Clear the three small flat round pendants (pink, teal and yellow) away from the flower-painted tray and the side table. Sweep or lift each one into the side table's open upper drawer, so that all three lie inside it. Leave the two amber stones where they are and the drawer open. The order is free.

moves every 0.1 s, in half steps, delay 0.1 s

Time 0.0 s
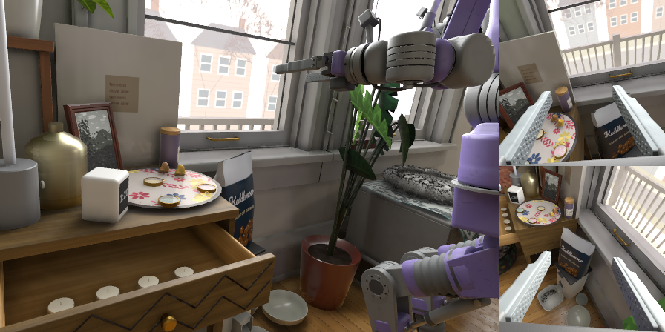C516 R586483510413550496491492599080e714414450 L521496440439518577579511560080e606411425

hold
L500502500
R500498500e503508497 L500508500e500506500
Re507516494 L500514500e502514501
Re510526493 L500520500e504522502
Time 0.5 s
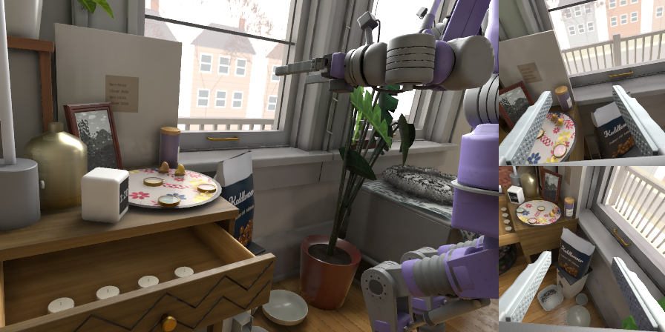C516 R586483510413550496491493599080e714414450 L521497440439518577579511560080e605412424

Re510530492 L500526500e504528502
Re512536492 L500532500e501532503
Re512540492 L500536500e501536503
Re512544492 L500538500e502538505
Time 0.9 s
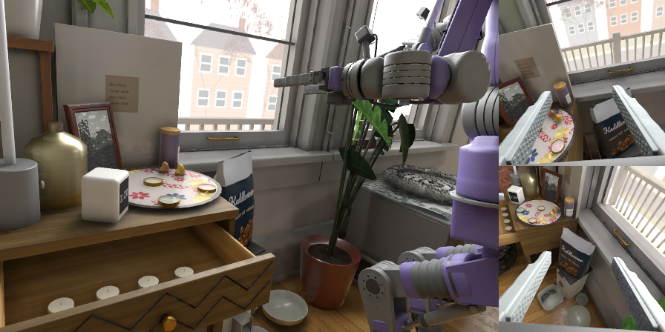C516 R586483510413550496491493599080e716421448 L521503440439518577579511560080e605418424

Re512546492 L500540500e502540505
R500498500e511546494 L500540500e501542507
Re511546496 L500540500e503542508
Re510544498 L500538500e505540509
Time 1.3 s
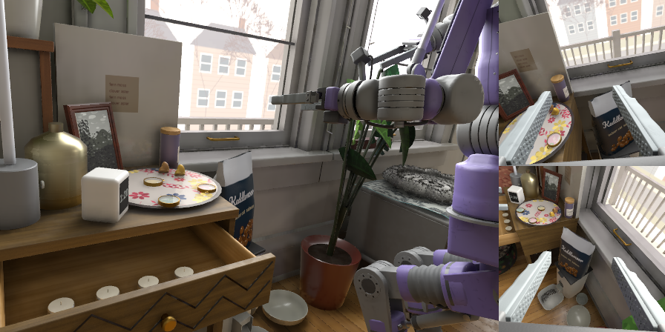C516 R586483510413550496491493599080e719430447 L521512440439518577579511560080e604427425

R500500500e507540499 L500532500e505536509
Re506534501 L500528500e505532509
R500502500e504528502 L500522500e503526508
Re502520501 L500516500e502518505
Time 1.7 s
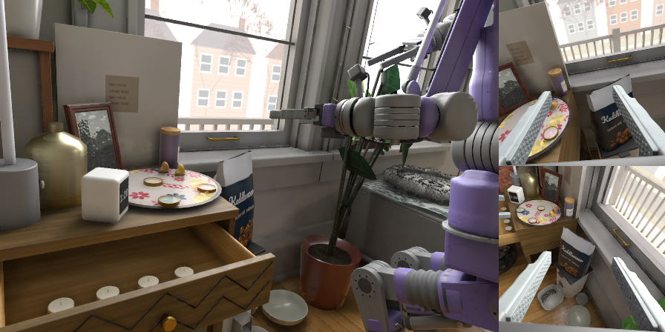C516 R586483510413550496491493599080e720439447 L521519440439518577579511560080e605435427

L500510500e499510502
hold
hold
L476520500498494495500
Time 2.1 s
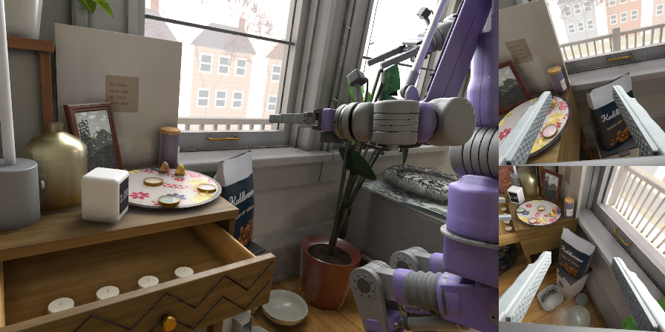C516 R586483510413550496491492599080e721442447 L521521440439518577579511560080e605437428

L452542500494488489496
L438556500490482482500
L436560500488478477491
L439556499487476476500
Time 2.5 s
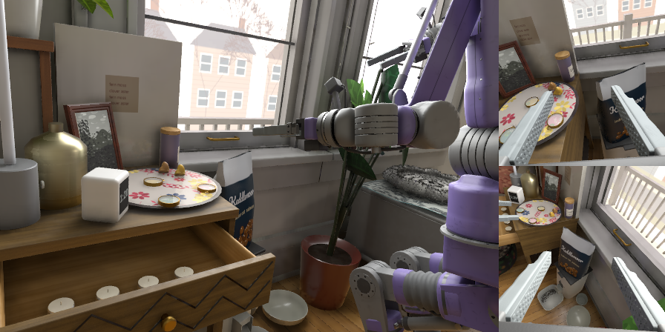C516 R586483510413550496491492599080e721442447 L510530440433528569573507568071e600438426

L440554497487476476495
L443554496488476477500
L443554496488476477500
L442556498488476477500
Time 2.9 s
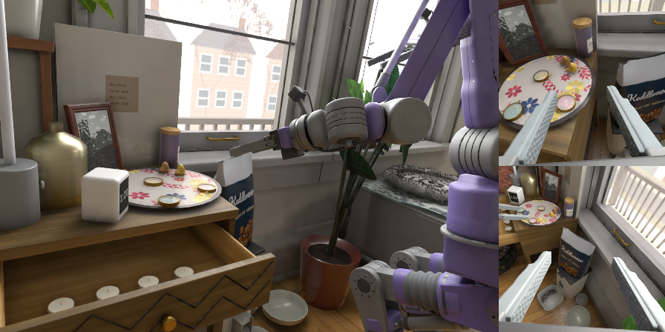C516 R586483510413550496491492599080e721442447 L497542440429546554561502579065e596439427

L439556499488478477500
L444550498490482482500
L454540499492486488500
L476524500
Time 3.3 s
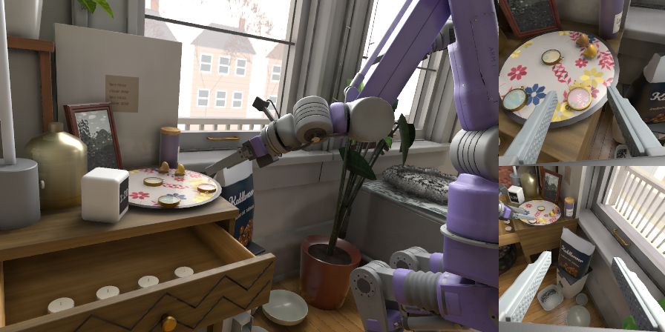C516 R586483510413550496491492599080e721442447 L485553440430559539549500587065e588442428

hold
hold
hold
L492522503
L484542506
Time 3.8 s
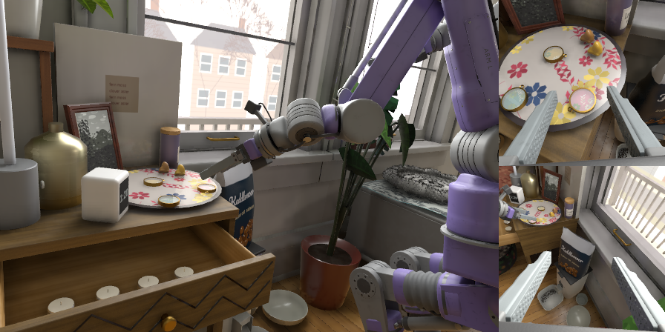C516 R586483510413550496491492599080e721442447 L483555440430561537547500588065e585443429

L481544507
L487532505
L494516504
hold
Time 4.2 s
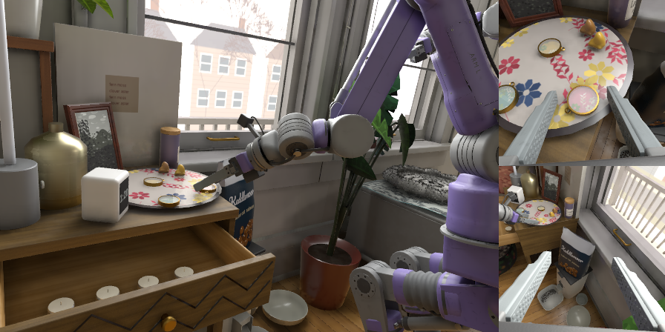C516 R586483510413550496491492599080e721442447 L479563441430561537547500588065e575449429

hold
L500500500501500498460
L500500500500500500460
L500500500500500500460
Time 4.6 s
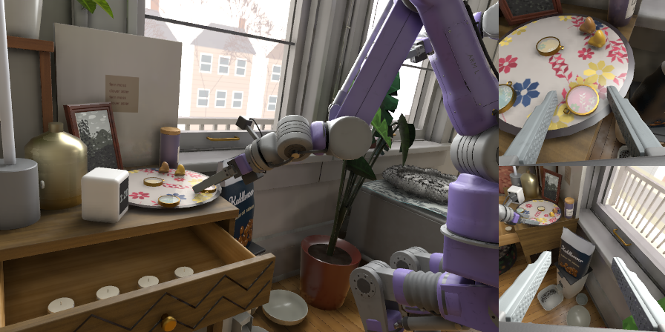C516 R586483510413550496491492599080e721442447 L479564441430561537547500588065e575449429

L500500500500500500460
L500500500500500500460
L500500500500500500490
L500498500500500500490
L505486498500500500490
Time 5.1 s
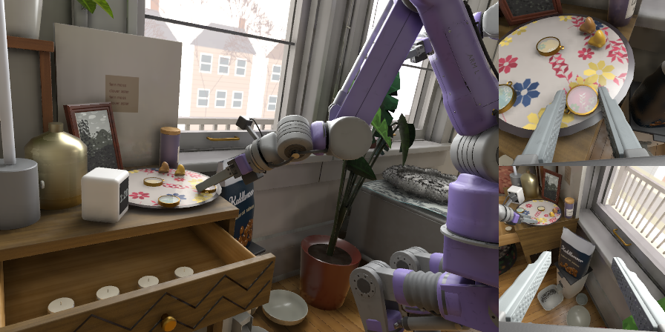C516 R586483510413550496491492599080e721442447 L479564441430561537547500588042e575449429

L511474494
L518464490
L518462490
L511476494
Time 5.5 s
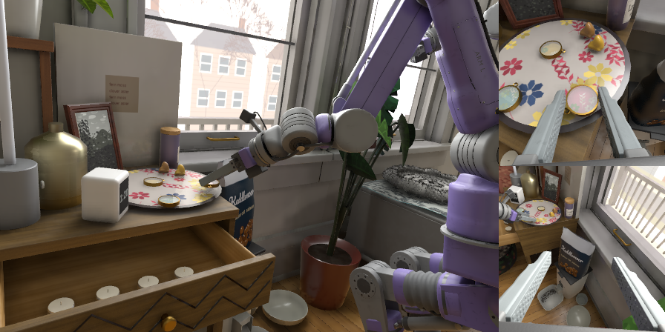C516 R586483510413550496491492599080e721442447 L481559440430561537547500588042e581446429

L503492499
hold
hold
L508504473498504499500
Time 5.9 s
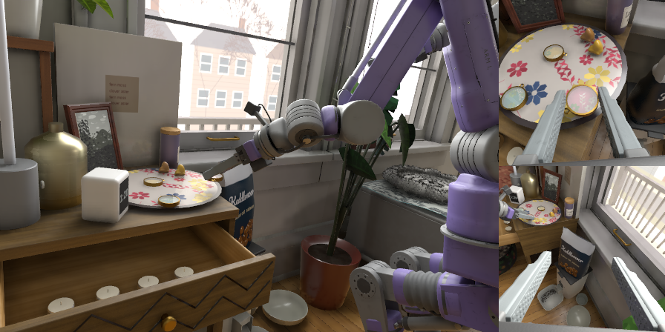C516 R586483510413550496491492599080e721442447 L483556439430561537547500588042e585444428

L518508442498508499500
L523512420499514497500
L527516411497520497500
L526524409497524497500
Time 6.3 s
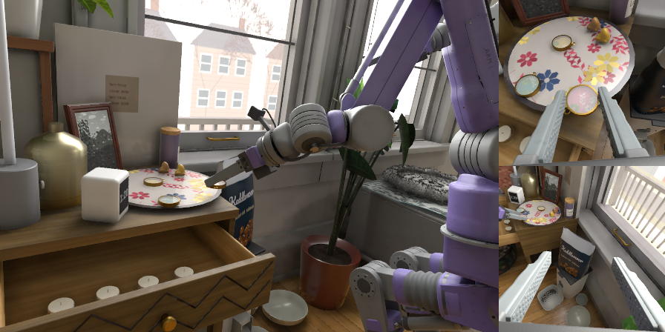C516 R586483510413550496491493599080e721442447 L486557429433562541552500585042e581444424

L523532411498526495500
L510548425498524495500
L497564444497520497500
L479576473497518497500
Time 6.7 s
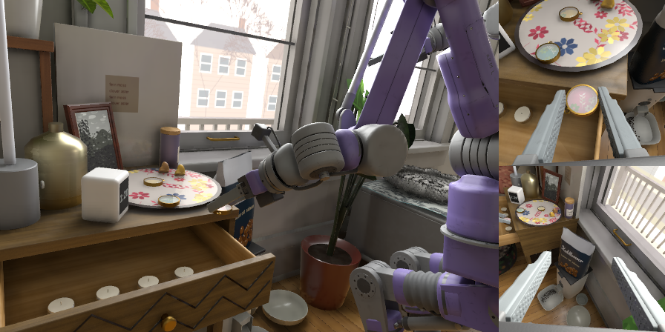C516 R586483510413550496491493599080e721442447 L490564410443564551567500574042e570451412

L464582497497514497500
L452580518497508497500
L449572530
L455560530
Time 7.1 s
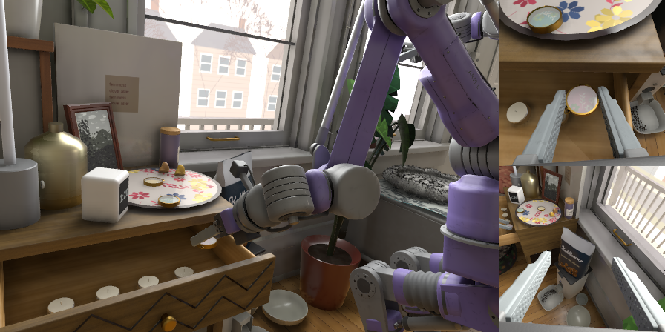C516 R586483510413550496491493599080e721442447 L483581408450566556574500567042e555465404

L465550524
L475540515
L484530510499500502515
L492516503
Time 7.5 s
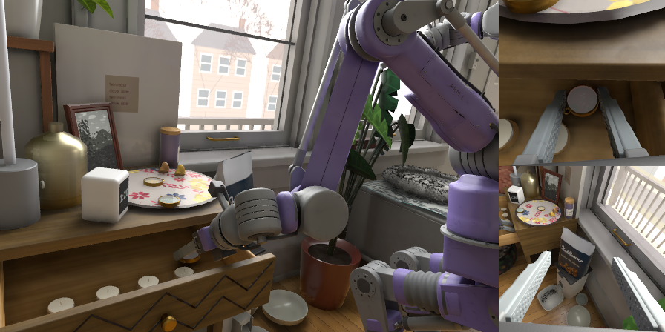C516 R586483510413550496491492599080e721442447 L475593414450566556574500567042e547475406

L497504501500500500500
hold
hold
hold
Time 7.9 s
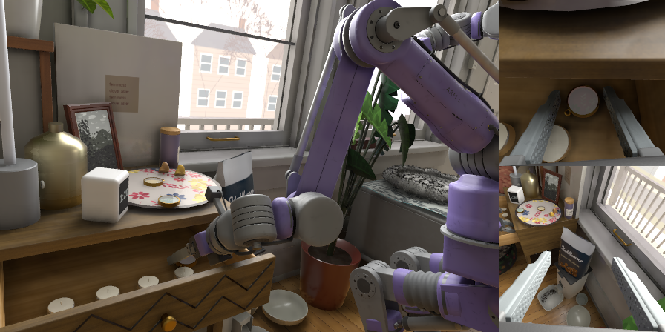C516 R586483510413550496491492599080e721442447 L474595414450566556574500567057e546477406

L512476483
L523450464
L529428452502494501500
L527418451502486501500
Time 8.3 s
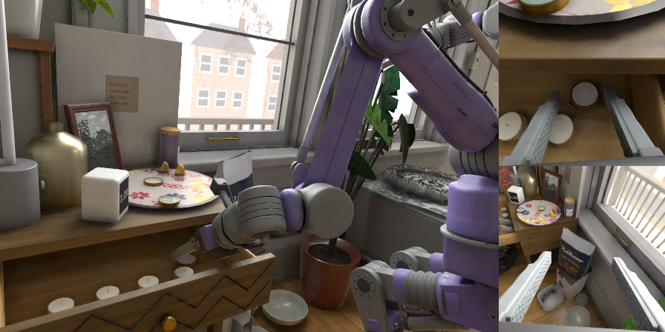C516 R586483510413550496491492599080e721442447 L477588409449566556574500567057e549472404

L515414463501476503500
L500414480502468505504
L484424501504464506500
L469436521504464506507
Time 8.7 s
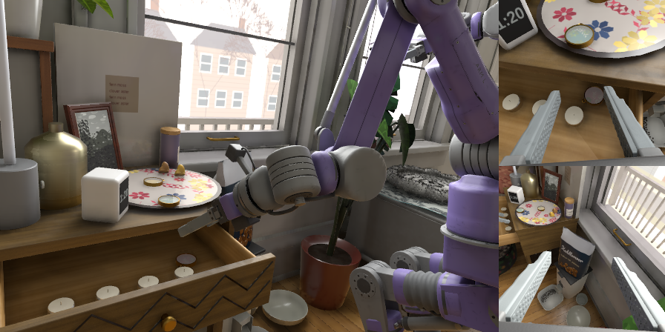C516 R586483510413550496491492599080e721442447 L480569403438564545559501580061e562458407

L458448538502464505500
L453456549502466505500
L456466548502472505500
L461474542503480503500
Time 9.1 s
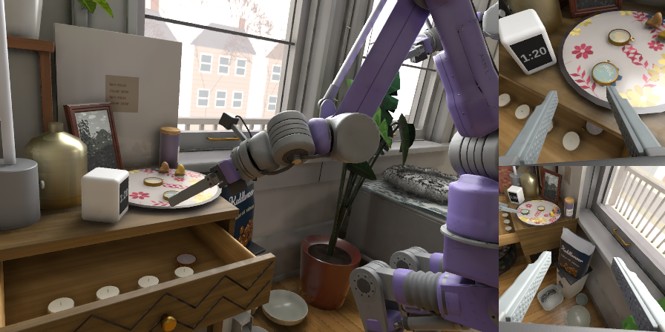C516 R586483510413550496492492599080e721442447 L471558411426561529537501593064e572449418

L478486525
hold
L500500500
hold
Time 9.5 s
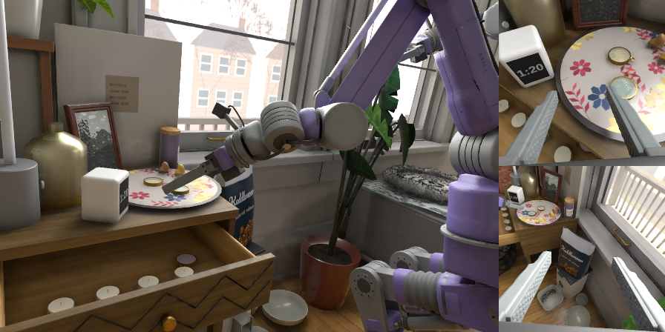C516 R586483510413550496491492599080e721442447 L467556416424560525531500595064e575448422

L501500503
L502500521
L503500541
L506500555
L506500560
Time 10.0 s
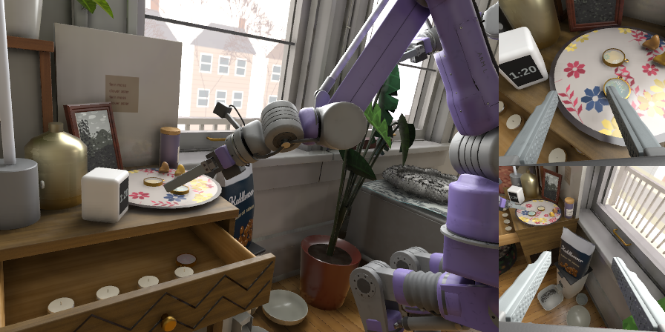C516 R586483510413550496491492599080e721442447 L467556420424560525531500595064e576447424

L506500555
L503504547
L493520530
L484536515
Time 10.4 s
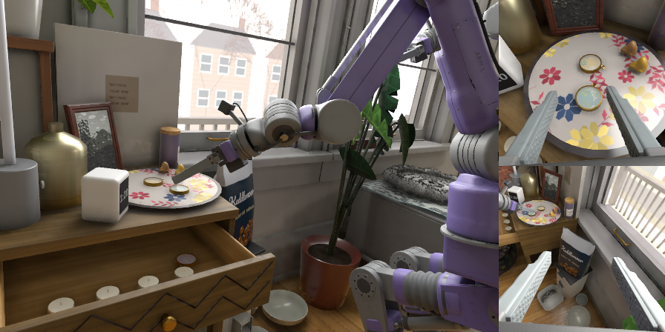C516 R586483510413550496491492599080e721442447 L468556432424560525531500595064e578447428

L482538505
L486530502500498500500
L493516501
L497504501500500500500
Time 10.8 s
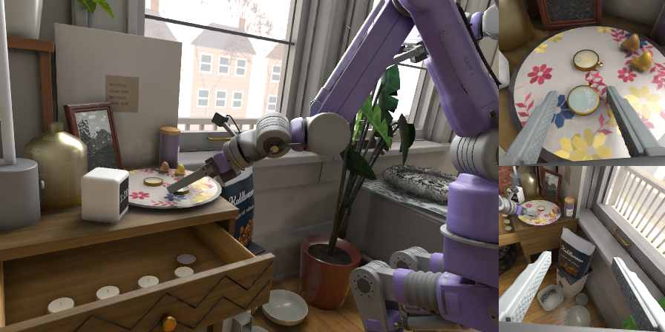C516 R586483510413550496491492599080e721442447 L465563434424560525531500595064e571452429

L500500500
L500500500500500500460
L500500500500500500460
L500500500500500500460
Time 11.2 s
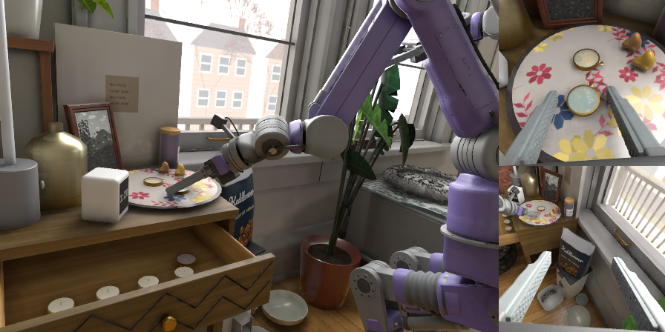C516 R586483510413550496491492599080e721442447 L464564434424560524531500595060e570452429

L500500500500500500460
L500500500500500500490
L500500500500500500490
L502498501500500500490
L507488499
L512476497
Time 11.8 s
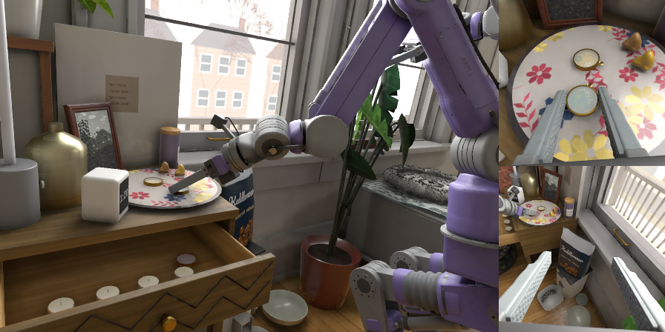C516 R586483510413550496491492599080e721442447 L465564434424560524531500595042e570452429

L518464495
L518462495
L511476494
L503492497
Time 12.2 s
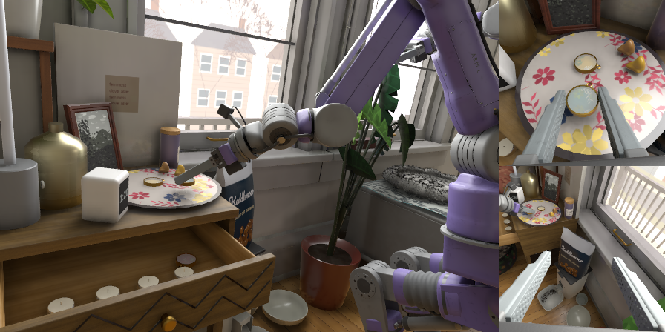C516 R586483510413550496491492599080e721442447 L468557433424560524531500595042e578447428

hold
hold
L509502471500504500500
L520506437499510497500
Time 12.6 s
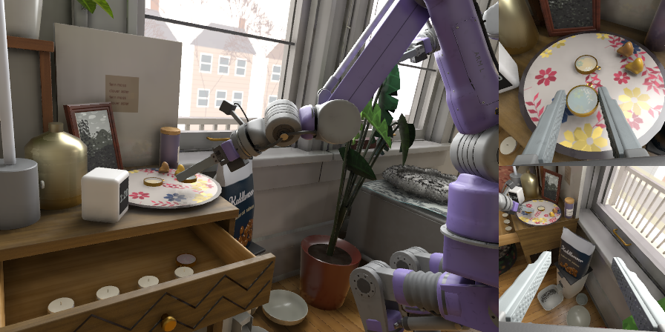C516 R586483510413550496491492599080e721442447 L468556433424560524531500595042e579447428

L528510414498516495500
L531512404497520492500
L532518400495522491500
L531526402495524491500
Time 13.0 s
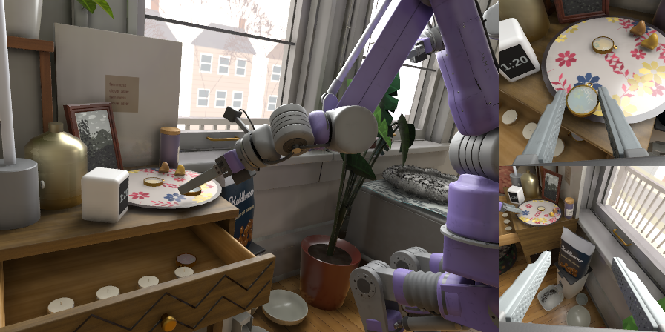C516 R586483510413550496491493599080e721442447 L474558416428562532541500591042e576447421

L519544414495524491500
L504562434496522494500
L483578464496518494500
L464586492496514494500
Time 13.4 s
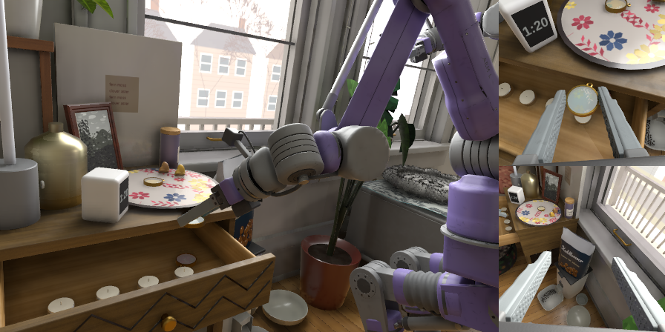C516 R586483510413550496491493599080e721442447 L478567398438567542556500583042e566454408

L447584515
L440578525
L443566524
L451554520500500500500
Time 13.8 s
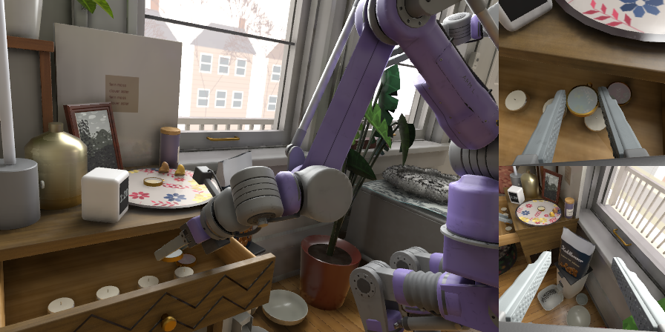C516 R586483510413550496491493599080e721442447 L468585399443569544561500579042e552469403

L465540515
L475528506500500500515
L488514503
hold
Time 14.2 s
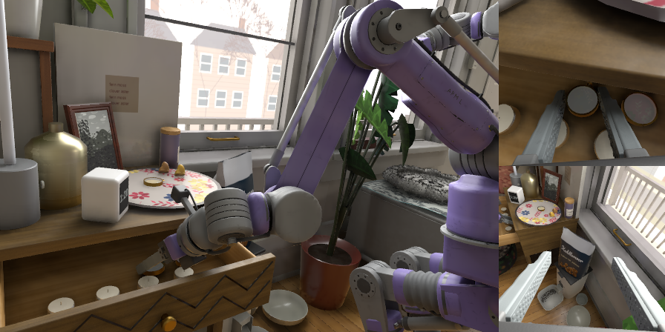C516 R586483510413550496491493599080e721442447 L459594402443569545562500579042e546478404

L500502500
hold
hold
hold
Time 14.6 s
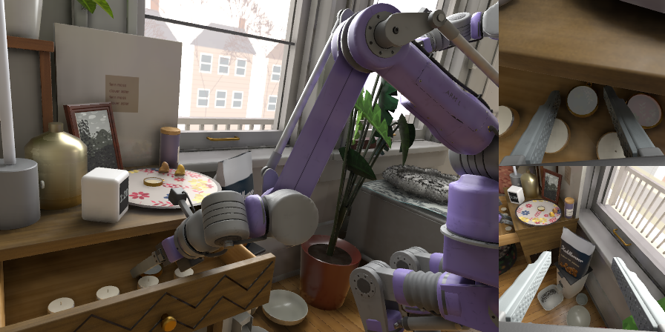C516 R586483510413550496491492599080e721442447 L459595402443569545561500579057e545479403

hold
L517476486
L535450472
L549430465
L551418466
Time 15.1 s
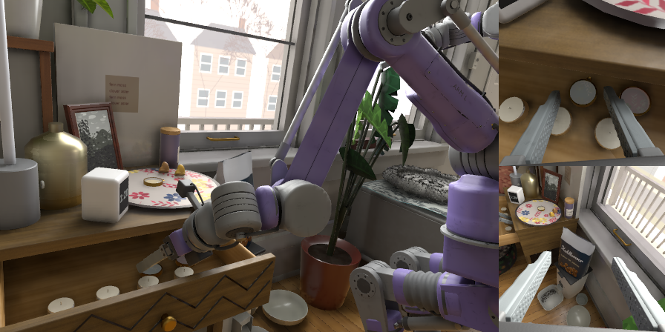C516 R586483510413550496491492599080e721442447 L464588398443569544561500579057e548474403

L539410482501496503500
L523408506503490503500
L501418536502486505500
L483432562504484506503
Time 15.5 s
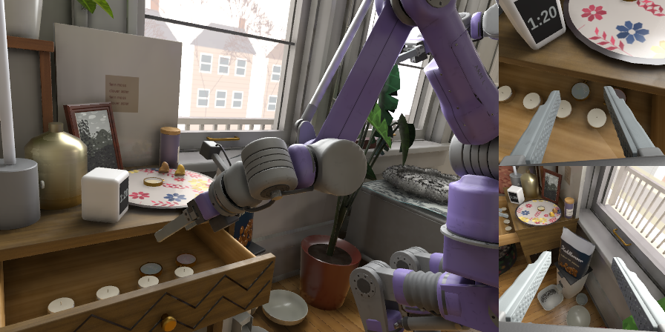C516 R586483510413550496492492599080e721442447 L471569397440568542557500582057e561459405

L467450582504480506500
L458466593505478509506
L453478597504478511500
L453486597505478509500
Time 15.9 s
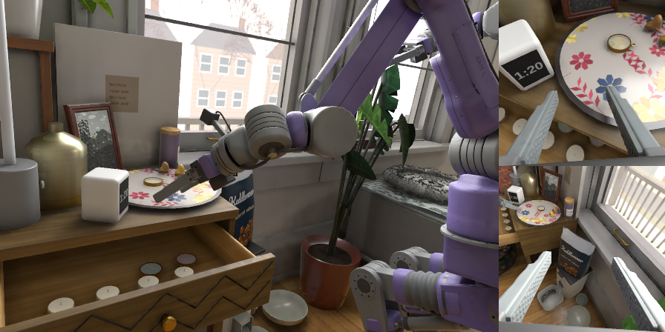C516 R586483510413550496492492599080e721442447 L464559415430563534545501589063e569451418

L457490595503482508500
L459490589503484508500
L466492575504488506500
L473494558503492503500
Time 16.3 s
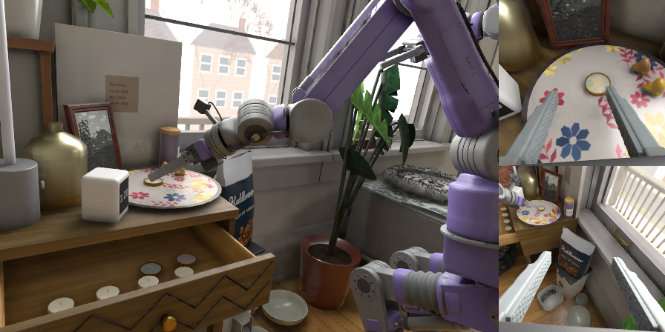C516 R586483510413550496492492599080e721442447 L454556435423559526532501595063e571451427

L485496533
hold
L500500500
hold
hold
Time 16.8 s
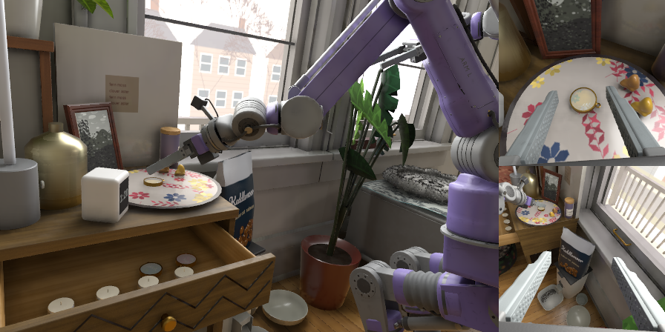C516 R586483510413550496491492599080e721442447 L452556441422558524530500595063e571452430

hold
hold
L501502498
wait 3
L490520502
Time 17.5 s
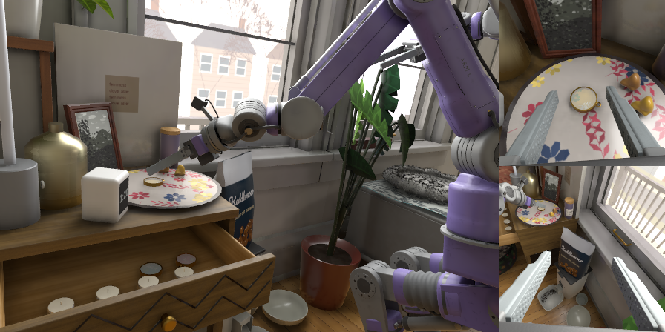C516 R586483510413550496491492599080e721442447 L452556441422558524530500595063e571452430

L482538505
L480538506
L485528504
L492514503
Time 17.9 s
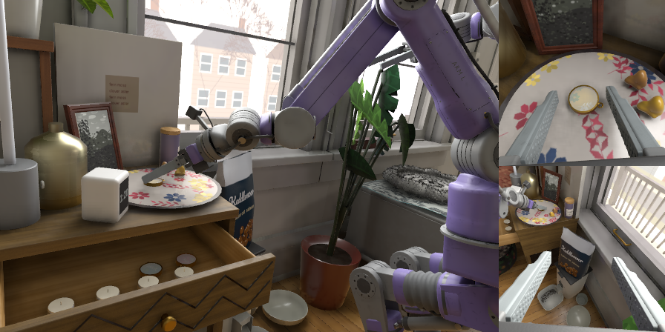C516 R586483510413550496491492599080e721442447 L449562441422558524530500595063e565456431

hold
hold
L502500501500500500460
L500500500500500500460
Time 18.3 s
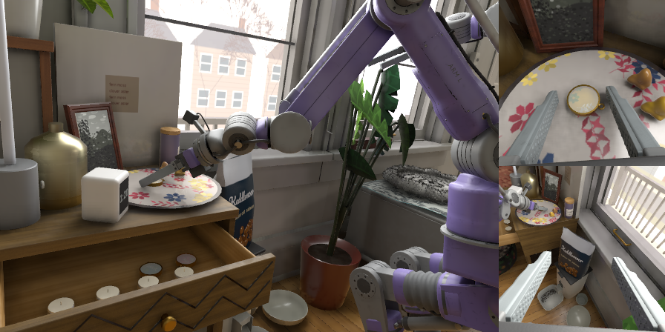C516 R586483510413550496491492599080e721442447 L448564442422558524530500595063e564458431

L500500500500500500460
L500500500500500500460
L500500500500500500490
L500500500500500500490
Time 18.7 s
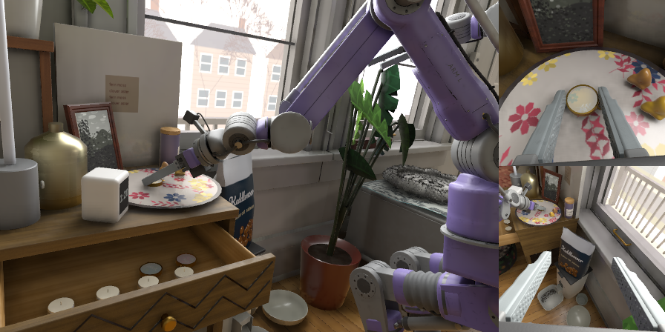C516 R586483510413550496491492599080e721442447 L448564442422558524530500595042e564458431

L500498500500500500490
L507488499
L512476497
L518464495
L519462493
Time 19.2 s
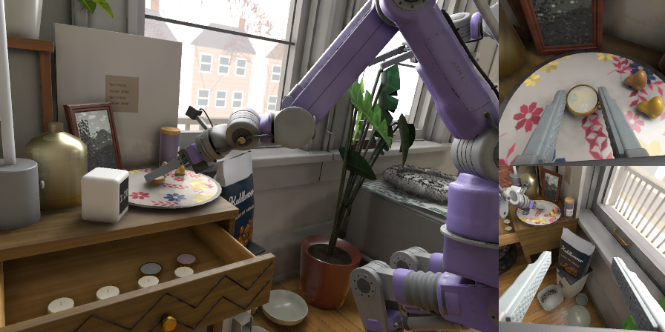C516 R586483510413550496491492599080e721442447 L450560441422558524530500595042e566456431

L513476495
hold
hold
hold
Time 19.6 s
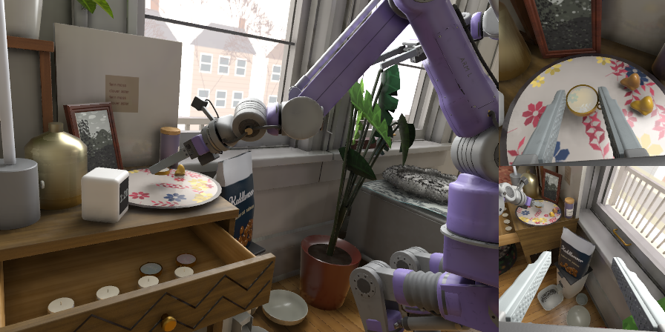C516 R586483510413550496491492599080e721442447 L452556441422558524530500595042e571452430

hold
hold
hold
L499498502
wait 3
L506502472
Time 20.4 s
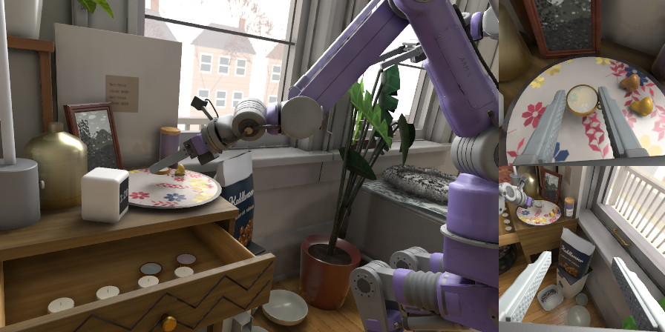C516 R586483510413550496491492599080e721442447 L452556441422558524530500595042e571452430

L514504440500502500500
L518504418499506497500
L521506406499508497500
L521508400499508497500
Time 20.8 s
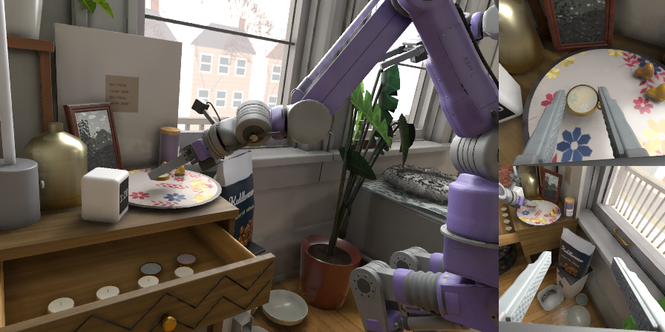C516 R586483510413550496491493599080e721442447 L454556430423558526532500595042e570452426

L523508401500508496500
L523510401498510495500
L521514402497510497500
L518522403497508497500
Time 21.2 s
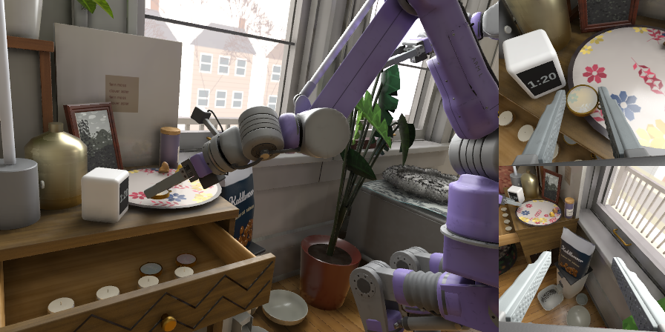C516 R586483510413550496491493599080e721442447 L459558408426560531538500592042e567453417

L514532407499508497500
L502550424499508497500
L487568446499506497500
L469580472499504497500
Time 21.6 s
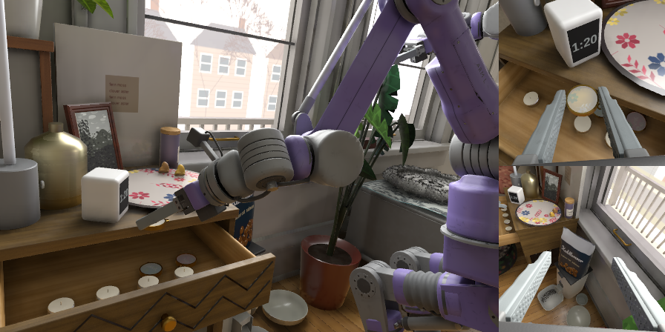C516 R586483510413550496491493599080e721442447 L462565389429561535544500590042e561459405

L454582494
L443576514
L438566525
L445554525
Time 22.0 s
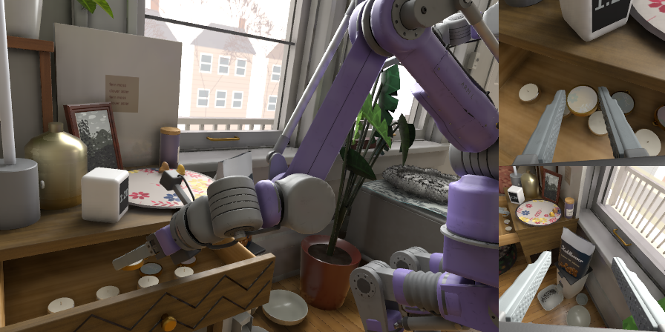C516 R586483510413550496491493599080e721442447 L452583386431562536546500589042e549474399

L456546519
L469536510
L478526505500500500515
L488514501
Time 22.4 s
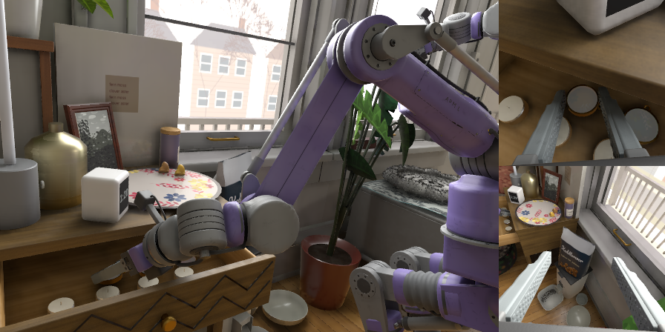C516 R586483510413550496491492599080e721442447 L442593391431562536546500589042e543485400

hold
hold
hold
hold
L518478489
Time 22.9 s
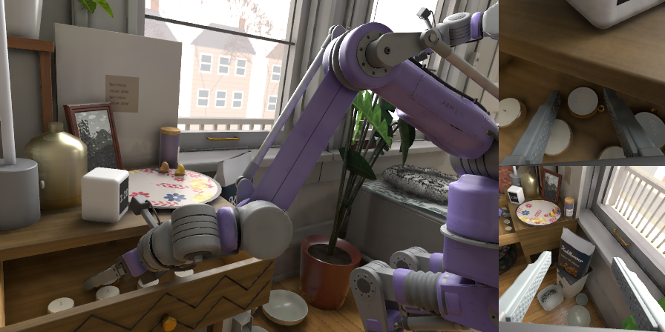C516 R586483510413550496491492599080e721442447 L441595391431562536546500589057e542487400

L539454478
L554436468
L560430464
L563424463
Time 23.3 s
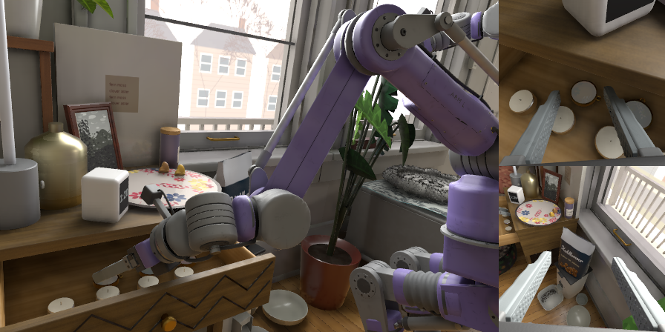C516 R586483510413550496491492599080e721442447 L448586387431562536546500589057e547478399

L563422467500500500504
L562420471
L559420472500500500513
L555422475
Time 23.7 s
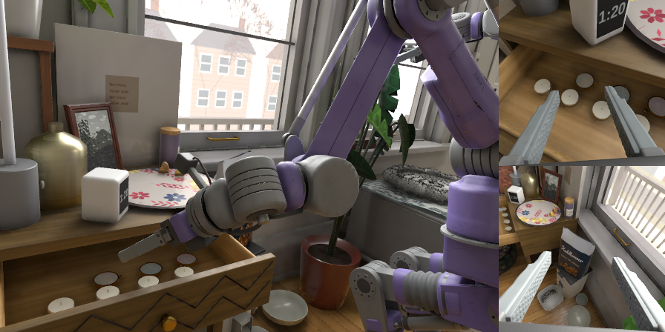C516 R586483510413550496491492599080e721442447 L462570379431563536546500589061e558463398

L552426478500500500510
L543436482
L533450486
L517472492
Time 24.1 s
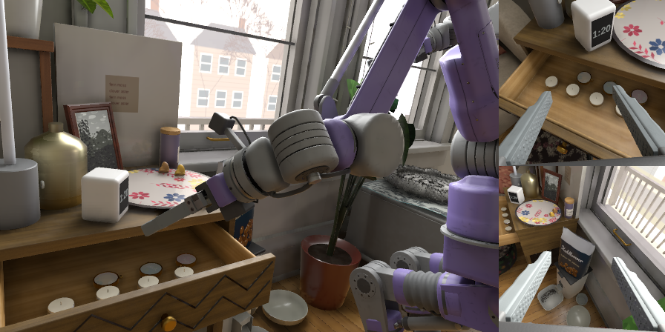C516 R586483510413550496491492599080e721442447 L473554374431563535545500589080e570452402

L505492498
hold
hold
hold
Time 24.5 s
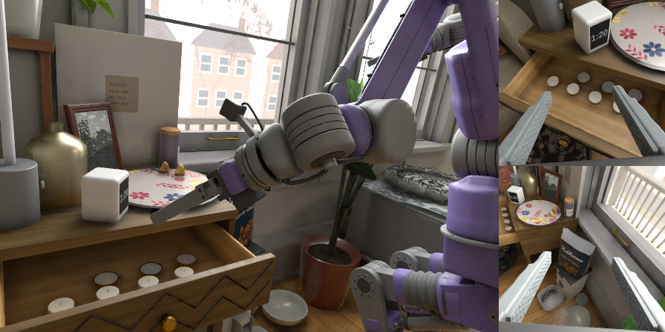C516 R586483510413550496491492599080e721442447 L475550373431563535546500589080e573449402

hold
hold
hold
hold
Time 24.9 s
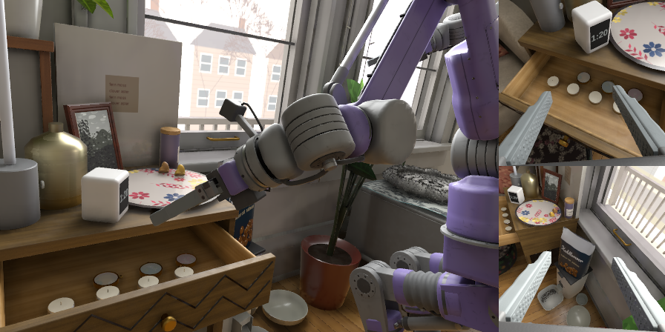C516 R586483510413550496491492599080e721442447 L475550373430563535546500589080e573450402

hold
hold
hold
hold
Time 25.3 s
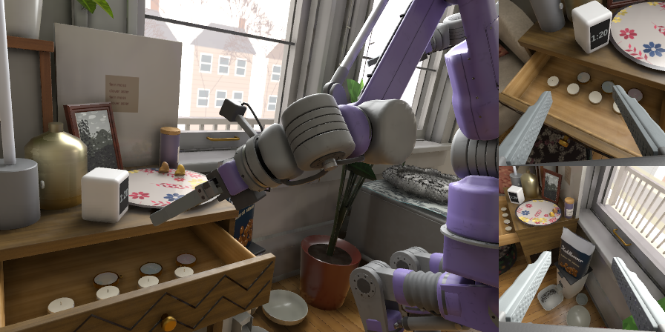C516 R586483510413550496491492599080e721442447 L475550373430563535546500589080e573450402

done
